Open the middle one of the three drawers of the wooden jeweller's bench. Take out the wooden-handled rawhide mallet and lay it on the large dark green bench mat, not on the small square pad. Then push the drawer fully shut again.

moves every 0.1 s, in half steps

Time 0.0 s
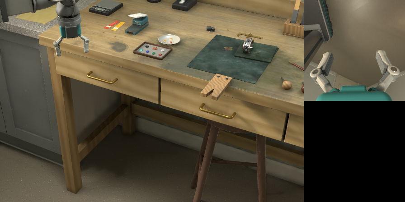C534 R440671563500600500596500528070e418622550

hold
R500506500
R500520500e500520500
R500536500e500536500
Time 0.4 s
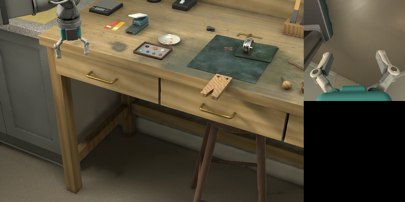C534 R440673563500600500596500528070e419624550

R500544500e500544500
R500542500e500544500
R500532500e500532500
hold
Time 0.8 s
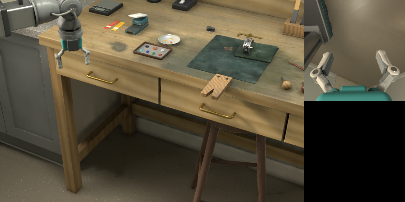C534 R440681563500600500596500528070e419632550

hold
hold
R524500500503498492476
R551500500507494483500
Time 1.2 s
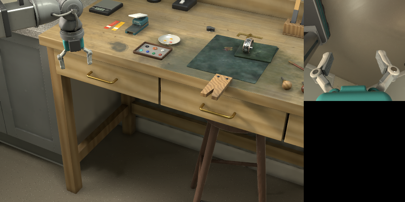C534 R443681563504600502596496529069e419632550

R577496499510492475500
R592492498512490468500
R598488498512488465500
R599484497512488465500
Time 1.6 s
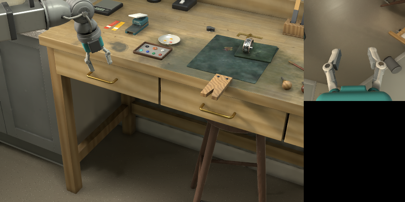C534 R463679562525596511589473535046e427633547

R599480497513490467500
R598476498513490467500
R598472498512488465500
R598468498513488464500
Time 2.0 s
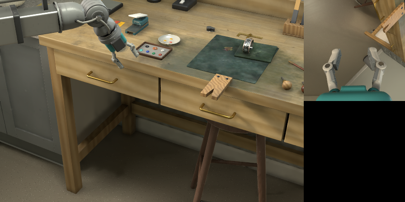C534 R481675562544588521579452538046e437633542

R599464497513488464500
R599460497513490464500
R599458500512490465500
R599456500513488467500
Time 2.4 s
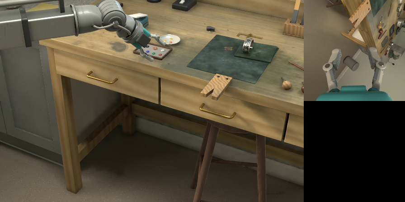C534 R502668561562572532561430538046e449633537

R598452498513488467500
R596450497515490465500
R595448498513490464500
R592448498512490465500
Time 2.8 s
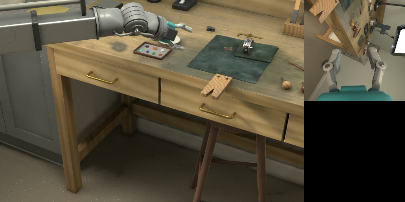C534 R526656561575548545535413535046e463633532

R584452498512490471500
R569458500510492475500
R551468500507494481500
R536476498505496488500
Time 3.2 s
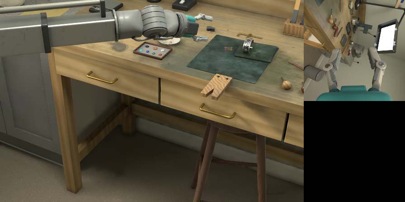C534 R539649560579533552519407531046e476633529

R518486500505498493500
hold
hold
hold
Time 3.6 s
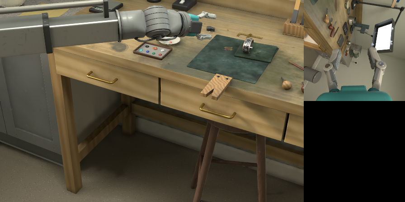C534 R541648560579531553517406530046e478633528

hold
R500502500
R500508500e500508500
R500516500e500518500
R500524500e500524500
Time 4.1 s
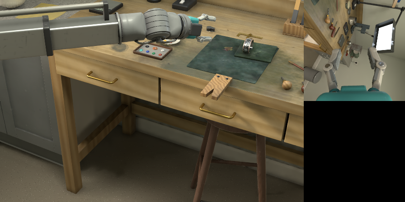C534 R541650560579531553517406529046e478634528

R500530500e500530500
R500536500e500536500
R500542500e500540500
R500548500e501544501
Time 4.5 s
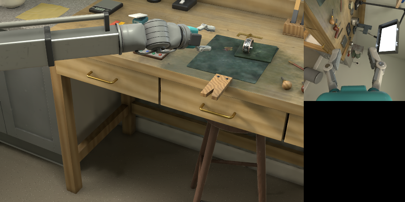C534 R541657560579531553517406529046e478642528

R500554500e501544501
R500556500e501544501
R500556500500500497500e501544501
R500554500e501544501
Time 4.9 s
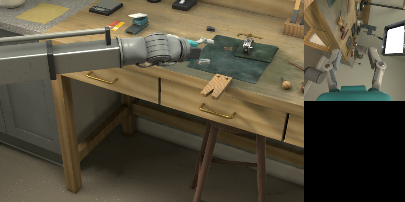C534 R541668560579532552518407531046e478652528

R499550501e500544500
R499552501e500544500
R500552500e500544500
R500550500e503544500
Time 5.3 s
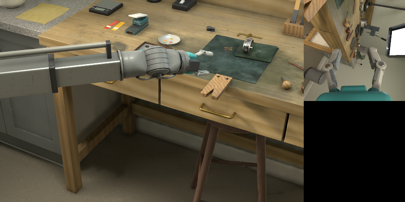C534 R541678560579533552518407531046e478662528

R500550500e500544500
R500550500e500544500
R500552500e503544500
R500552500e503544500
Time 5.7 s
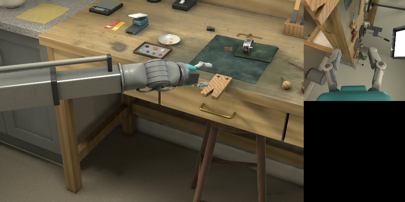C534 R541689560579532552518407531046e478672528

R500552500e501544501
R500550500e500544500
R500550500e500544500
R500552500e500544500
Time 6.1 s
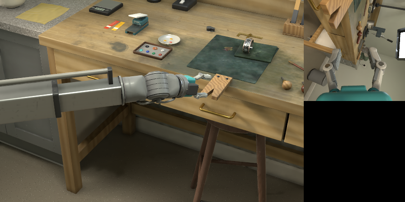C534 R541698560579532552518407531046e478682528

R500552500e501544501
R500552500e501544501
R500552500e500544500
R500552500e501544501
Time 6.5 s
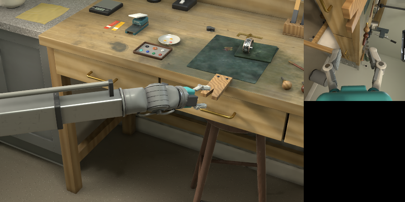C534 R541709560579533552518407531046e478692528

R500552500e500544500
R500552500e500544500
R500550500e500544500
R500552500e500544500
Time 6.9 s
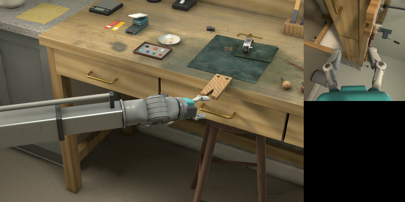C534 R541718560579532552518407531046e478702528

R500550500e500544500
R499550501e500544500
R499550501e500544500
R500552500e500544500
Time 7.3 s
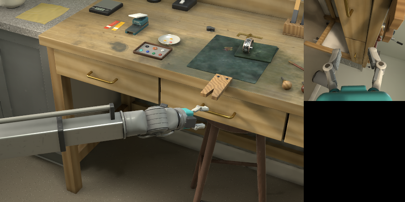C534 R541729560579532552518407531046e478712528

R500550500e501544499
R500550500e501544499
R500552500e500544500
R500550500e500544500
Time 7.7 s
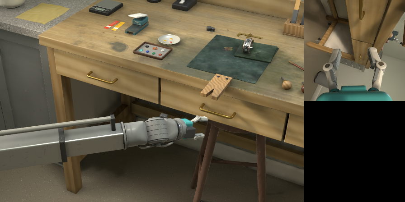C534 R541739560579532552518407531046e478722528

R500544500e500544500
R500538500e499544499
R500530500e500534500
R500520500e500522500
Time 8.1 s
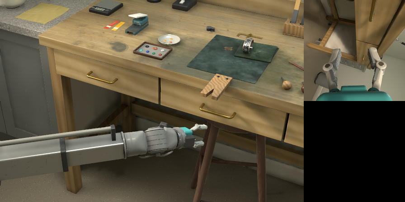C534 R541746560579530553516406530046e478731528

R500512500e500512500
hold
hold
hold
hold
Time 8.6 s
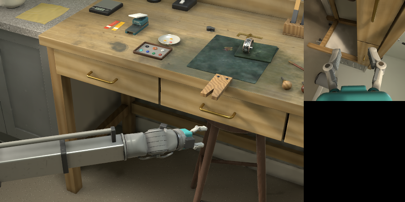C534 R541747560579530553516406530046e478733528

R510498523
R521498548501500499500
R534496569503498500500
R538494576504498499500
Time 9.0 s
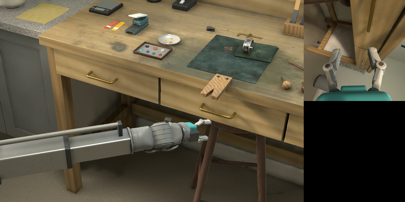C534 R546747571579529554516405529046e483733536

R541494584
R539494580503500497500
R533496567
R526498550501500499486
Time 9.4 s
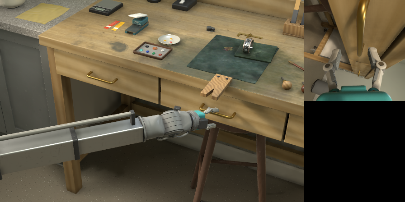C534 R554746586579528554515405527046e491733550

R517498534
R510498520
R505500509
hold
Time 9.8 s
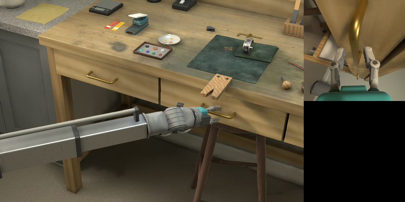C534 R556746590579527554515405527032e494733555

R500500500
R500500500500500500468
R500500500
hold
hold
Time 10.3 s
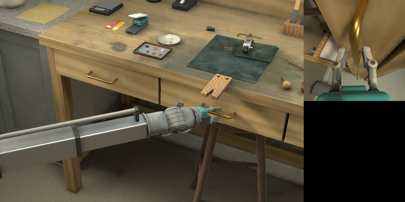C534 R556746590579528554515405527023e494733555

hold
hold
hold
hold
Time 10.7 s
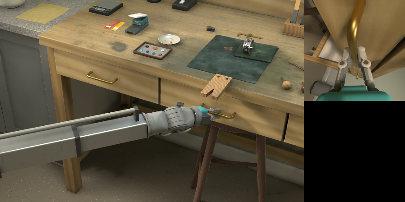C534 R556745590580527554514405527009e494732555

R499504499
R492504488
R486504475
R477504456
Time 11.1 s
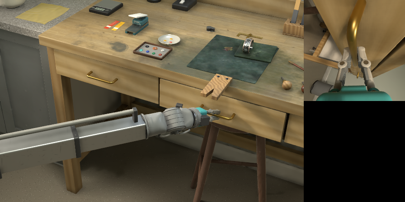C534 R555745589580527554514405527009e493732553

R469504442
R459504424
R455504414
R450504408
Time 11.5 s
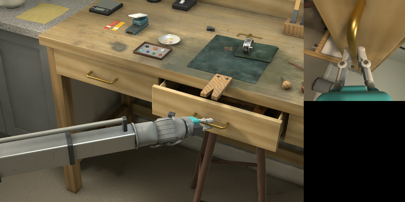C534 R548745576580527554514405526009e485733539

R450504408
R450504408
R451504409
R451504409
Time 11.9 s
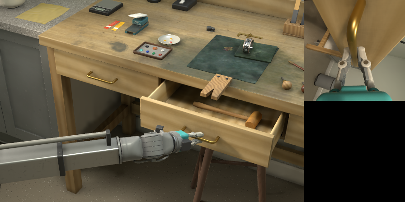C534 R538745556580527554514405526009e474733522

R450504408
R450504408
R453504411
R458504420
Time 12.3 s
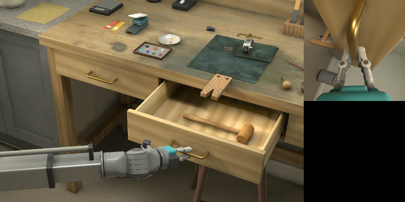C534 R527745537579527554514405526009e463733505

R464504433
R473504449
R479504462
R486504475
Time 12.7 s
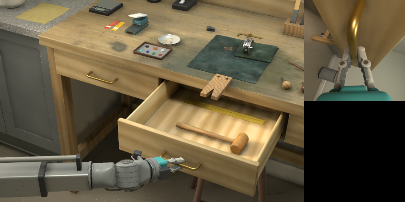C534 R520745524579527554514405526009e456732495

R491504484499500501537
hold
hold
hold
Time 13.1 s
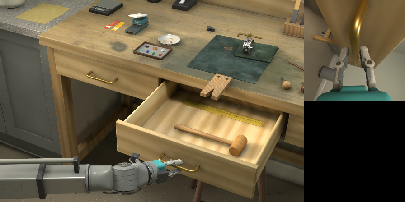C534 R519746521579527554514405527022e455733493

hold
hold
hold
hold
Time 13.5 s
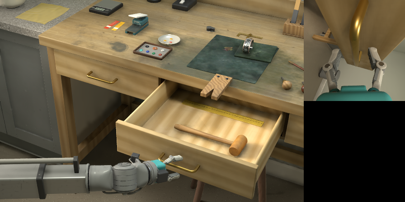C534 R519746521579527554515405527046e455733493

R497500497
R491500484
R485500471
R481498461
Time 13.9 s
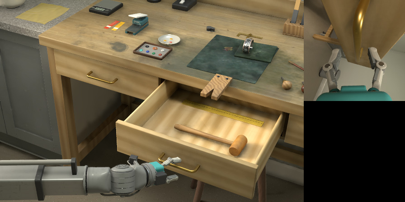C534 R517746518579528554515405527046e453733491

R479498462
R487500477
hold
hold
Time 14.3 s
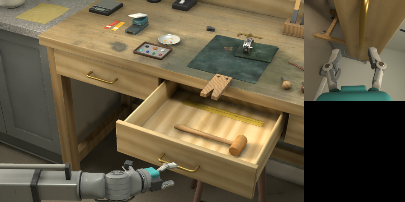C534 R514746513579527554515405527046e451733486

hold
R500498500
R500492500e500494500
R500482500e500482500
R500470500e500470500
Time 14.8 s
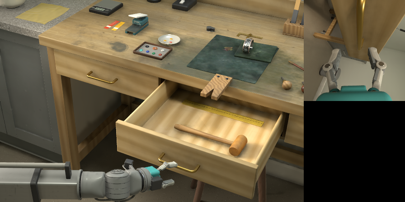C534 R514745513579527554515405527046e451731486

R500458500e500462500
R500448500e497456500
R500440500e497454500
R499444501e497456500
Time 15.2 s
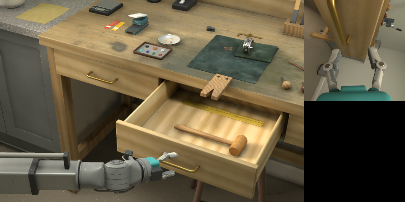C534 R514734513580526555513404526046e451722486

R499446501e497456500
R500450500e500456500
R500448500e500456500
R500448500e500456500
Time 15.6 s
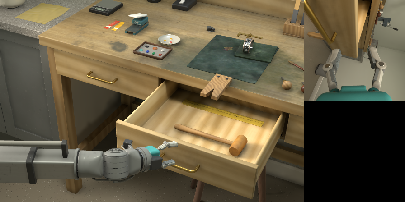C534 R514724513580526555513404526046e450712486

R500448500e500456500
R500448500e500456500
R500448500e500456500
R500448500e500456500
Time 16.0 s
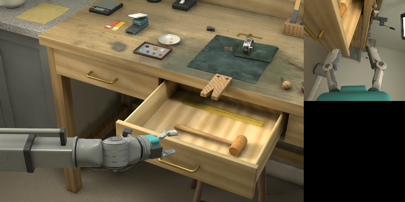C534 R514714513580526555513404526046e450702486

R500448500e500456500
R500450500e500456500
R500458500e500456500
R500468500e501462501
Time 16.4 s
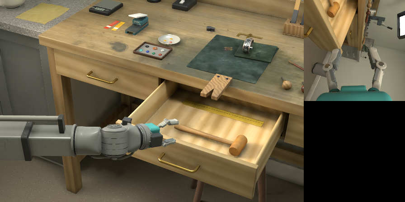C534 R514705513580527554514405526046e450692486

hold
R500496500
hold
hold
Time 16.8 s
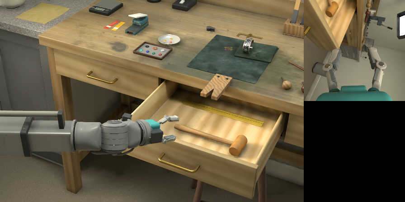C534 R514703513579527554515405527046e451689486

R503500503
R519504518499498501500
R538508533497498505500
R557518549492496509500
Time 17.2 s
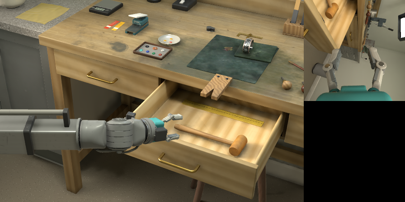C534 R518704516578529555516405528046e455689489

R567526560491494514500
R571532565489492518500
R567538563486490520500
R565542560483488523500
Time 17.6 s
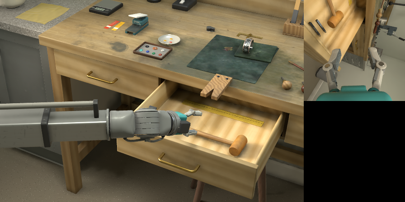C534 R531709528572540556524409535046e474689500

R562546560481488527500
R558546556481488527500
R551544551481486527500
R544544546481486527500
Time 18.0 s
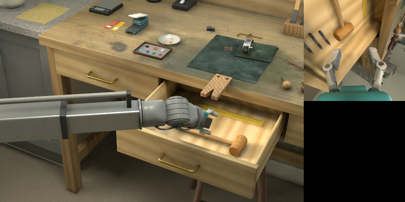C534 R545720541555563555537423551046e494689511

R539542543481486527500
R533538540480486529500
R529534536480488529500
R528532531481488527500
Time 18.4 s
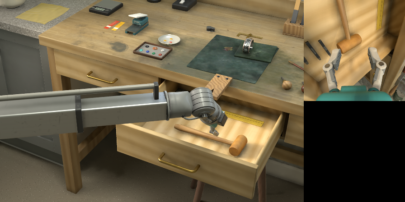C534 R552727549537578550545437563046e512689521

R524528530481486527500
R520524528481486527500
R517520525481486527500
R514516522483488523500
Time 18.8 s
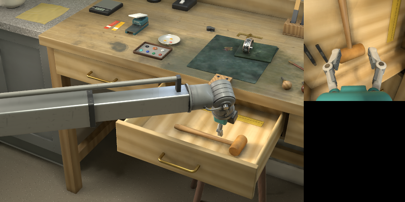C534 R557733556513591540549459577046e527689530

R510512518485490519500
R504508513489492515500
R504504507492494512500
R503502503
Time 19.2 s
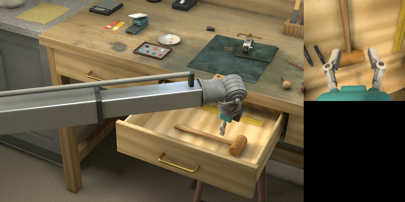C534 R559735559500594533549472583046e535689537

hold
hold
R501506501
R501518501e501518501
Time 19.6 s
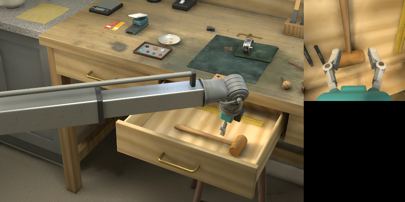C534 R559736559499595532549472583046e536689537

R500534500e499534501
R500548500e500542503
R500554500e500546503
R499552501e500546503
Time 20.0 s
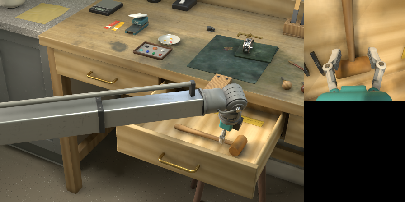C534 R559746559499595532549473583046e536698537

R500544500e499544499
R500528500e500530497
hold
hold
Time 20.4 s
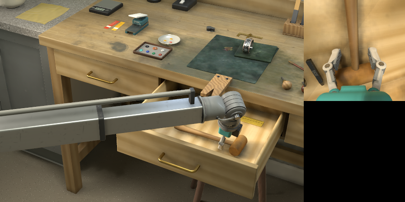C534 R559750559499595532549472583046e536704537

hold
hold
R500500500500500500460
R500500500500500500460
R500500500500500500460
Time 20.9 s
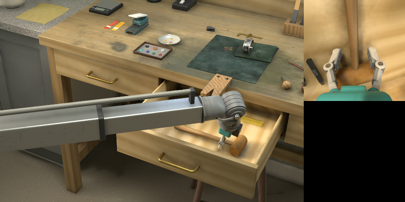C534 R559750559499595532549472583042e536704537

R500500500500500500460
R500500500500500500465
hold
hold
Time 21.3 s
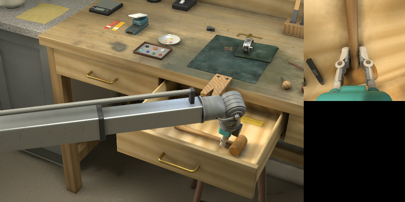C534 R559750559499595532549472583015e536704537

hold
hold
hold
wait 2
R500498500
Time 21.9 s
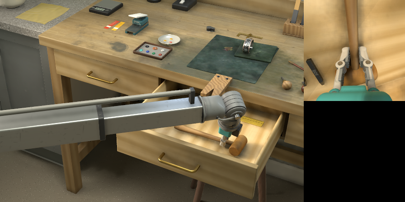C534 R559750559499595532549472583015e536704537

R500490500e500490500
R500476500e500478500
R500464500e500464500
R500454500e500460497
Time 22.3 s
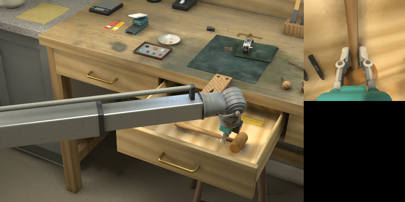C534 R559746559499595532549472583015e536700537

R500444500e500456497
R500438500e500454494
R500442500e500456497
R500442500e499456499
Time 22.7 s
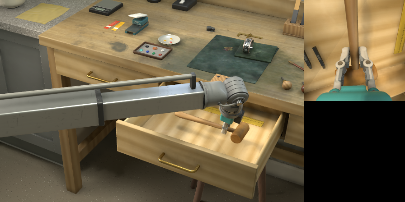C534 R559737559499594534549471582015e536690536

R499444501e500456500
R499442499e499456499
R499442499e499456499
R500442500e501456499
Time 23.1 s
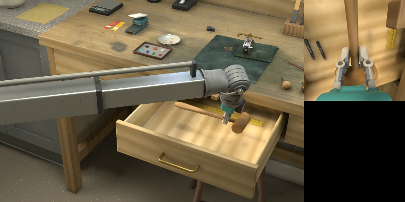C534 R559726559499594534549471582015e536680536

R499444501e500456500
R500444500e500456500
R500444500e500456500
R500444500e500456500
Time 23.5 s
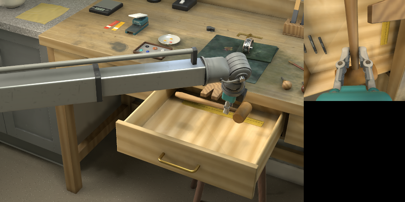C534 R559717559499594534549471583015e536670536

R500442500e500456500
R500444500e500456500
R500452500e500456503
R500464500e500464506
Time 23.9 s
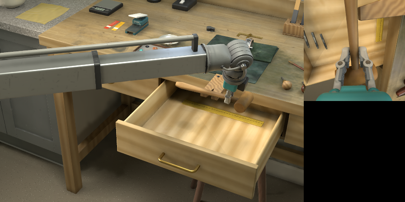C534 R559706559499594533549472583015e536660537

R500480500e500480503
hold
hold
hold
hold
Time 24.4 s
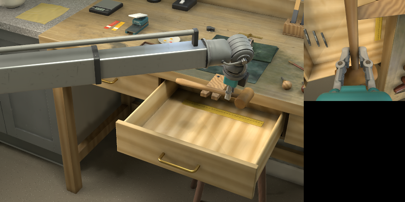C534 R559704559499595532549472583015e536657537

R496500514500508500500
R496500528500514500500
R493500546500522500500
R494500559500528500500
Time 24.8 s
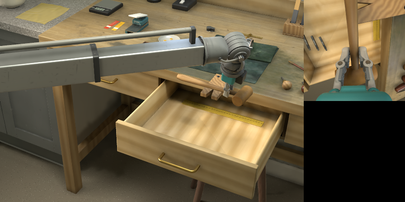C534 R559704563501595532554473579015e534657542

R492500569500532500500
R492498569500534500500
R492498572501536499500
R492500572501536499500
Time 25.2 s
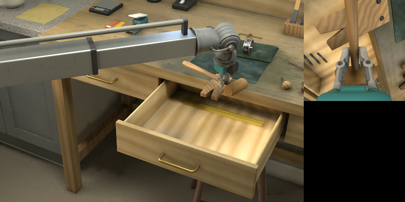C534 R557704579510595530574472561015e529657556

R492500575500536500500
R492500572500536500500
R490498573500536500500
R490500573501536499500
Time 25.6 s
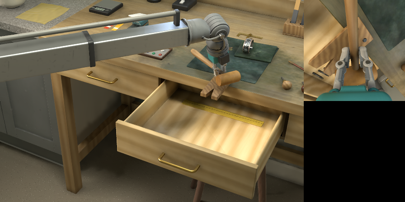C534 R556704595518595527588473539015e524657572

R492500572500536500500
R492498572500536500500
R492498572500536500500
R490498573501536499500
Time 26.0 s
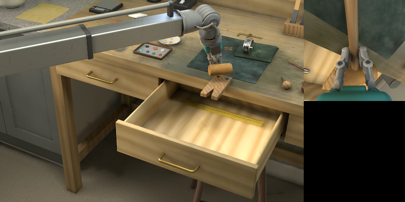C534 R554704610524595521595472514015e520657589

R492500572501536499500
R492500572501536501500
R490500573501536501500
R490498570500534500500
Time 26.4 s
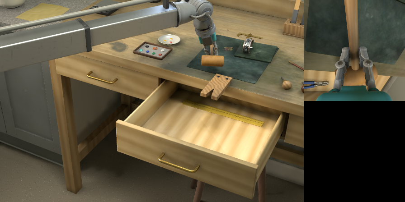C534 R552704626529595514595473487015e517658606

R492498563500530500500
R494498553500526500500
R495500539500520500500
R496498528500514500500
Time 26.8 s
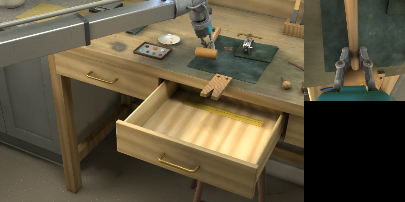C534 R551704637531595508591472470015e515657620

R499498514500508500500
hold
hold
hold
R497504500
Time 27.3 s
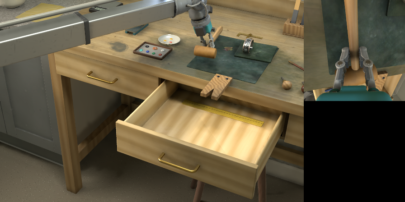C534 R551704640532595506590472466015e515657622

R497516500e497518500
R500532500e500532500
R500542500e500542500
R500538500e500540500
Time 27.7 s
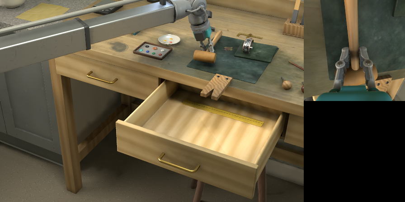C534 R551708640531595506590472466015e515663622

R500522500e500524500
hold
hold
R500502500500500500523
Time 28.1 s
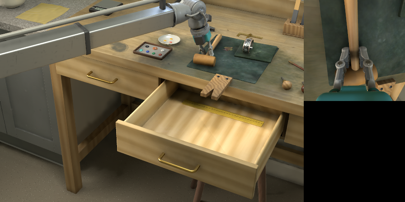C534 R551712640532595507590472466015e515666622

hold
hold
hold
hold
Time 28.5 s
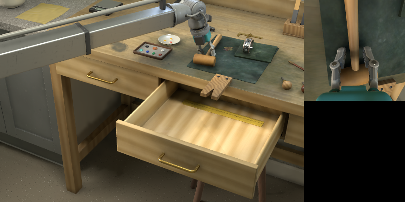C534 R551712640532595507590472466029e515666622

hold
hold
R500496500504500496500
R497490500513500488500
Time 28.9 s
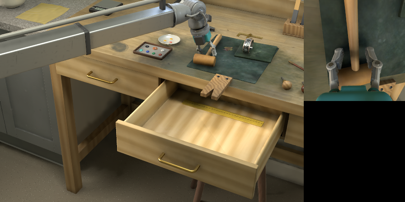C534 R551712640532594507590472466038e515666622

R493484498521500481500
R490476495524500476500
R488472495526500475500
R482468492528500475500
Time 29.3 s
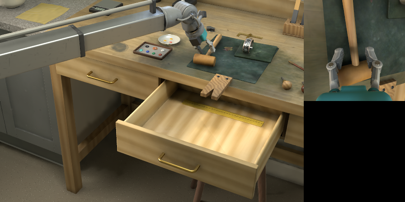C534 R549708639547585523584464460038e505666614

R478464487528498475500
R473464479528492478500
R464466460525486483500
R454470436522482486500
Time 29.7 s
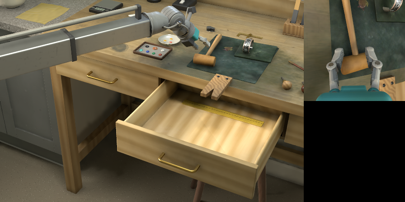C534 R543701634558570541580459457038e494666600

R449472419519484488500
R450478411516486491500
R451484407512488495500
R453488405509492495500
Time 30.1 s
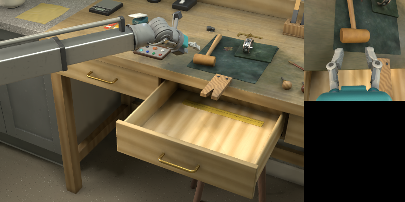C534 R532696616557561555582458461038e482666577

R454488407507494496500
R454490407506494497500
R454492404504494496500
R456494403503496497500
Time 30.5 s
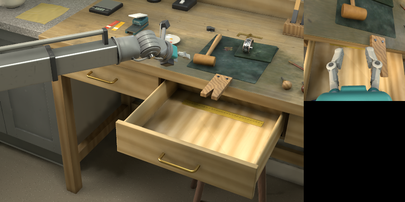C534 R522694595556556560582458462038e472666556

R457496404504496499500
R457496404503498500462
R457496404501498499500
R459496403501498499500
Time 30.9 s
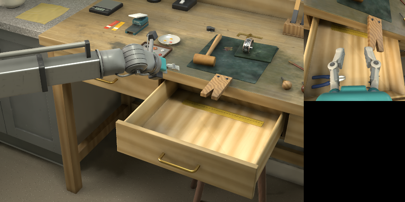C534 R512693575556554563583458463031e462666536

R459498403501498499500
R459498403
R459498403
R459498403
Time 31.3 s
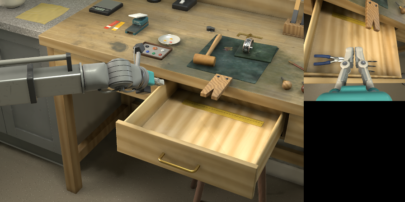C534 R503692554556553564583457463000e452666517

R461500411500498500500
R468500422
R475500439
R481500455
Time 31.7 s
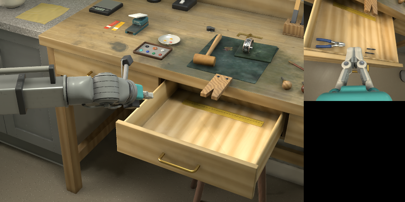C534 R496692538555553565583457464000e444666502

R490500474
R496500490
hold
hold
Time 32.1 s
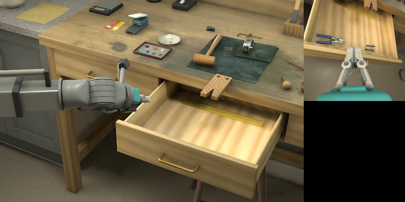C534 R494692533555553565583457464000e443666499

hold
R500504500
R500512500e500512500
R500522500e500524500
R500534500e500534500
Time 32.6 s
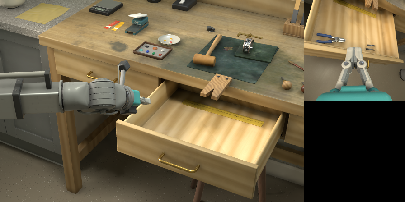C534 R494695533555553564583457464000e443669499

R500544500e500542500
R500554500e501546501
R500558500e503546503
R500554500e501544501
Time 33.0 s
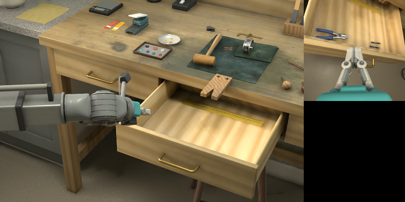C534 R494705533555554564583458465000e443678500

R500552500e501544501
R500550500e500544500
R500552500e501544501
R500552500e500544500
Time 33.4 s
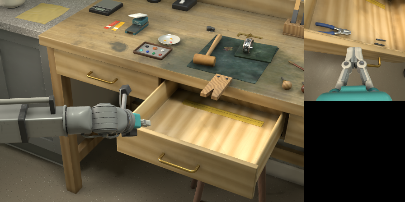C534 R494715533554555564584458465000e443688500

R500550500e500544500
R500552500e499544501
R500552500e499544501
R499552501e499544501
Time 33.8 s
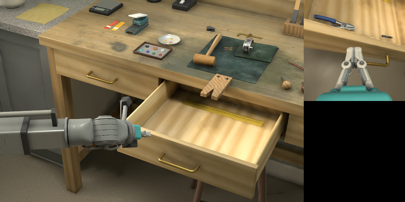C534 R494725533554555564584458465000e443698500

R500552500e499544501
R500550500e500544500
R500548500e500544500
R500544500e497544500
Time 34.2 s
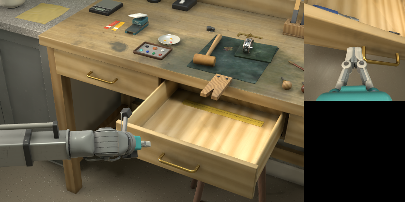C534 R494735533555554564583458465000e443708500

R500534500e497540497
R500522500e499526499
hold
hold
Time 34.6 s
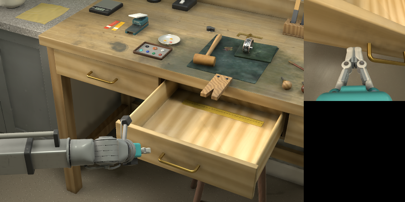C534 R494740533555553564583457464000e443714499

R500498503
R506500513
R514500525
R518500532
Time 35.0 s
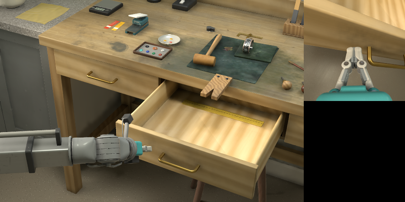C534 R496740536555553564583457464000e444714502

R519500536
R523500544
R529500557
R538500573
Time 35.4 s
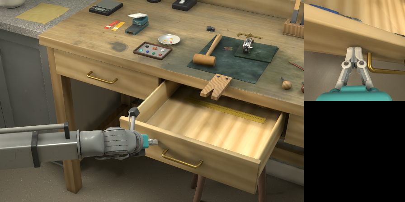C534 R501740545555553564583457464000e450714510

R545500586
R550500592
R549500591
R547498589
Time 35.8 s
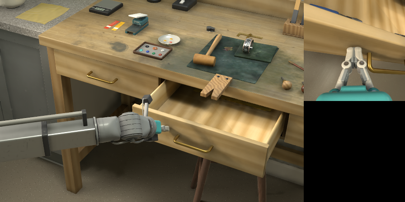C534 R511740563555553564583457464000e460714526

R547498589
R549498591
R549498591
R549500591
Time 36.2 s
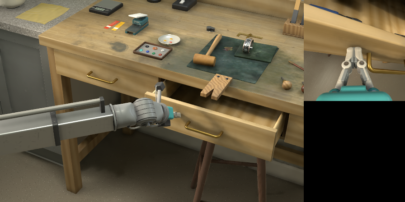C534 R520740580555553564583457464000e471714543

R547500589
R542500580
R537498569
R530498554
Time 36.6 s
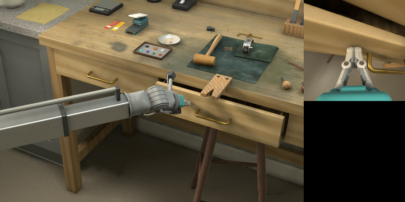C534 R530740598555553564583457464000e481714558

R524498545
R517500534
R511500525
R508498515
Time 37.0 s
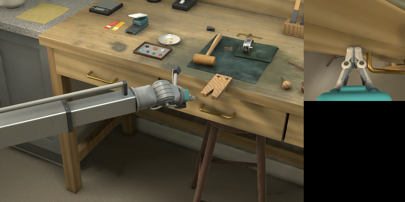C534 R534740607555553564583457464000e485714565

R505498512
hold
hold
R499498499
R490498482500500500540
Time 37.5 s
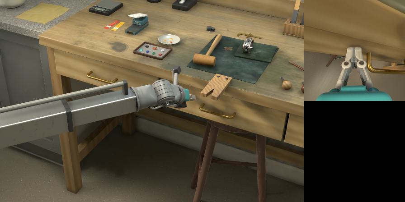C534 R535740607555553564583457464000e485714565

R476498455500500500540
R465500434500500500540
R458500423501500499540
R456500421501500499540
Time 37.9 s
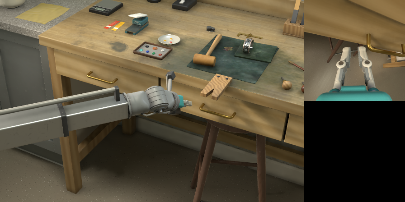C534 R529740597555553564583458464012e478714554

R459500421500500500540
R463500428499500501540
R468500440499500501536
R476500455500500500500
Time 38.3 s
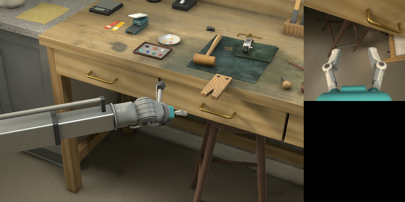C534 R520740580555553564583457464051e469714540

R486500472
R492500485
R496502496
hold
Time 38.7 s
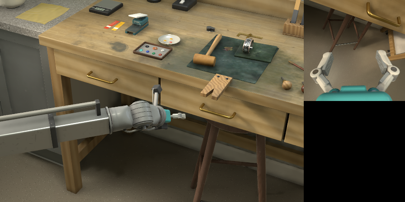C534 R517740576555553564583457464070e467714537

hold
R500500500
hold
hold
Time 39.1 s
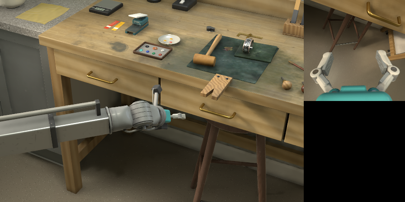C534 R517740576555553564583457464070e467714537

hold
hold
hold
hold
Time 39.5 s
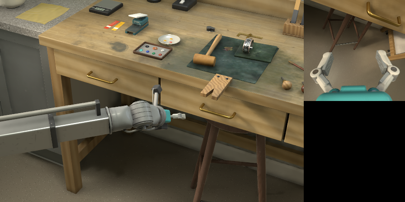C534 R517740576555553564583457464070e467714537

done
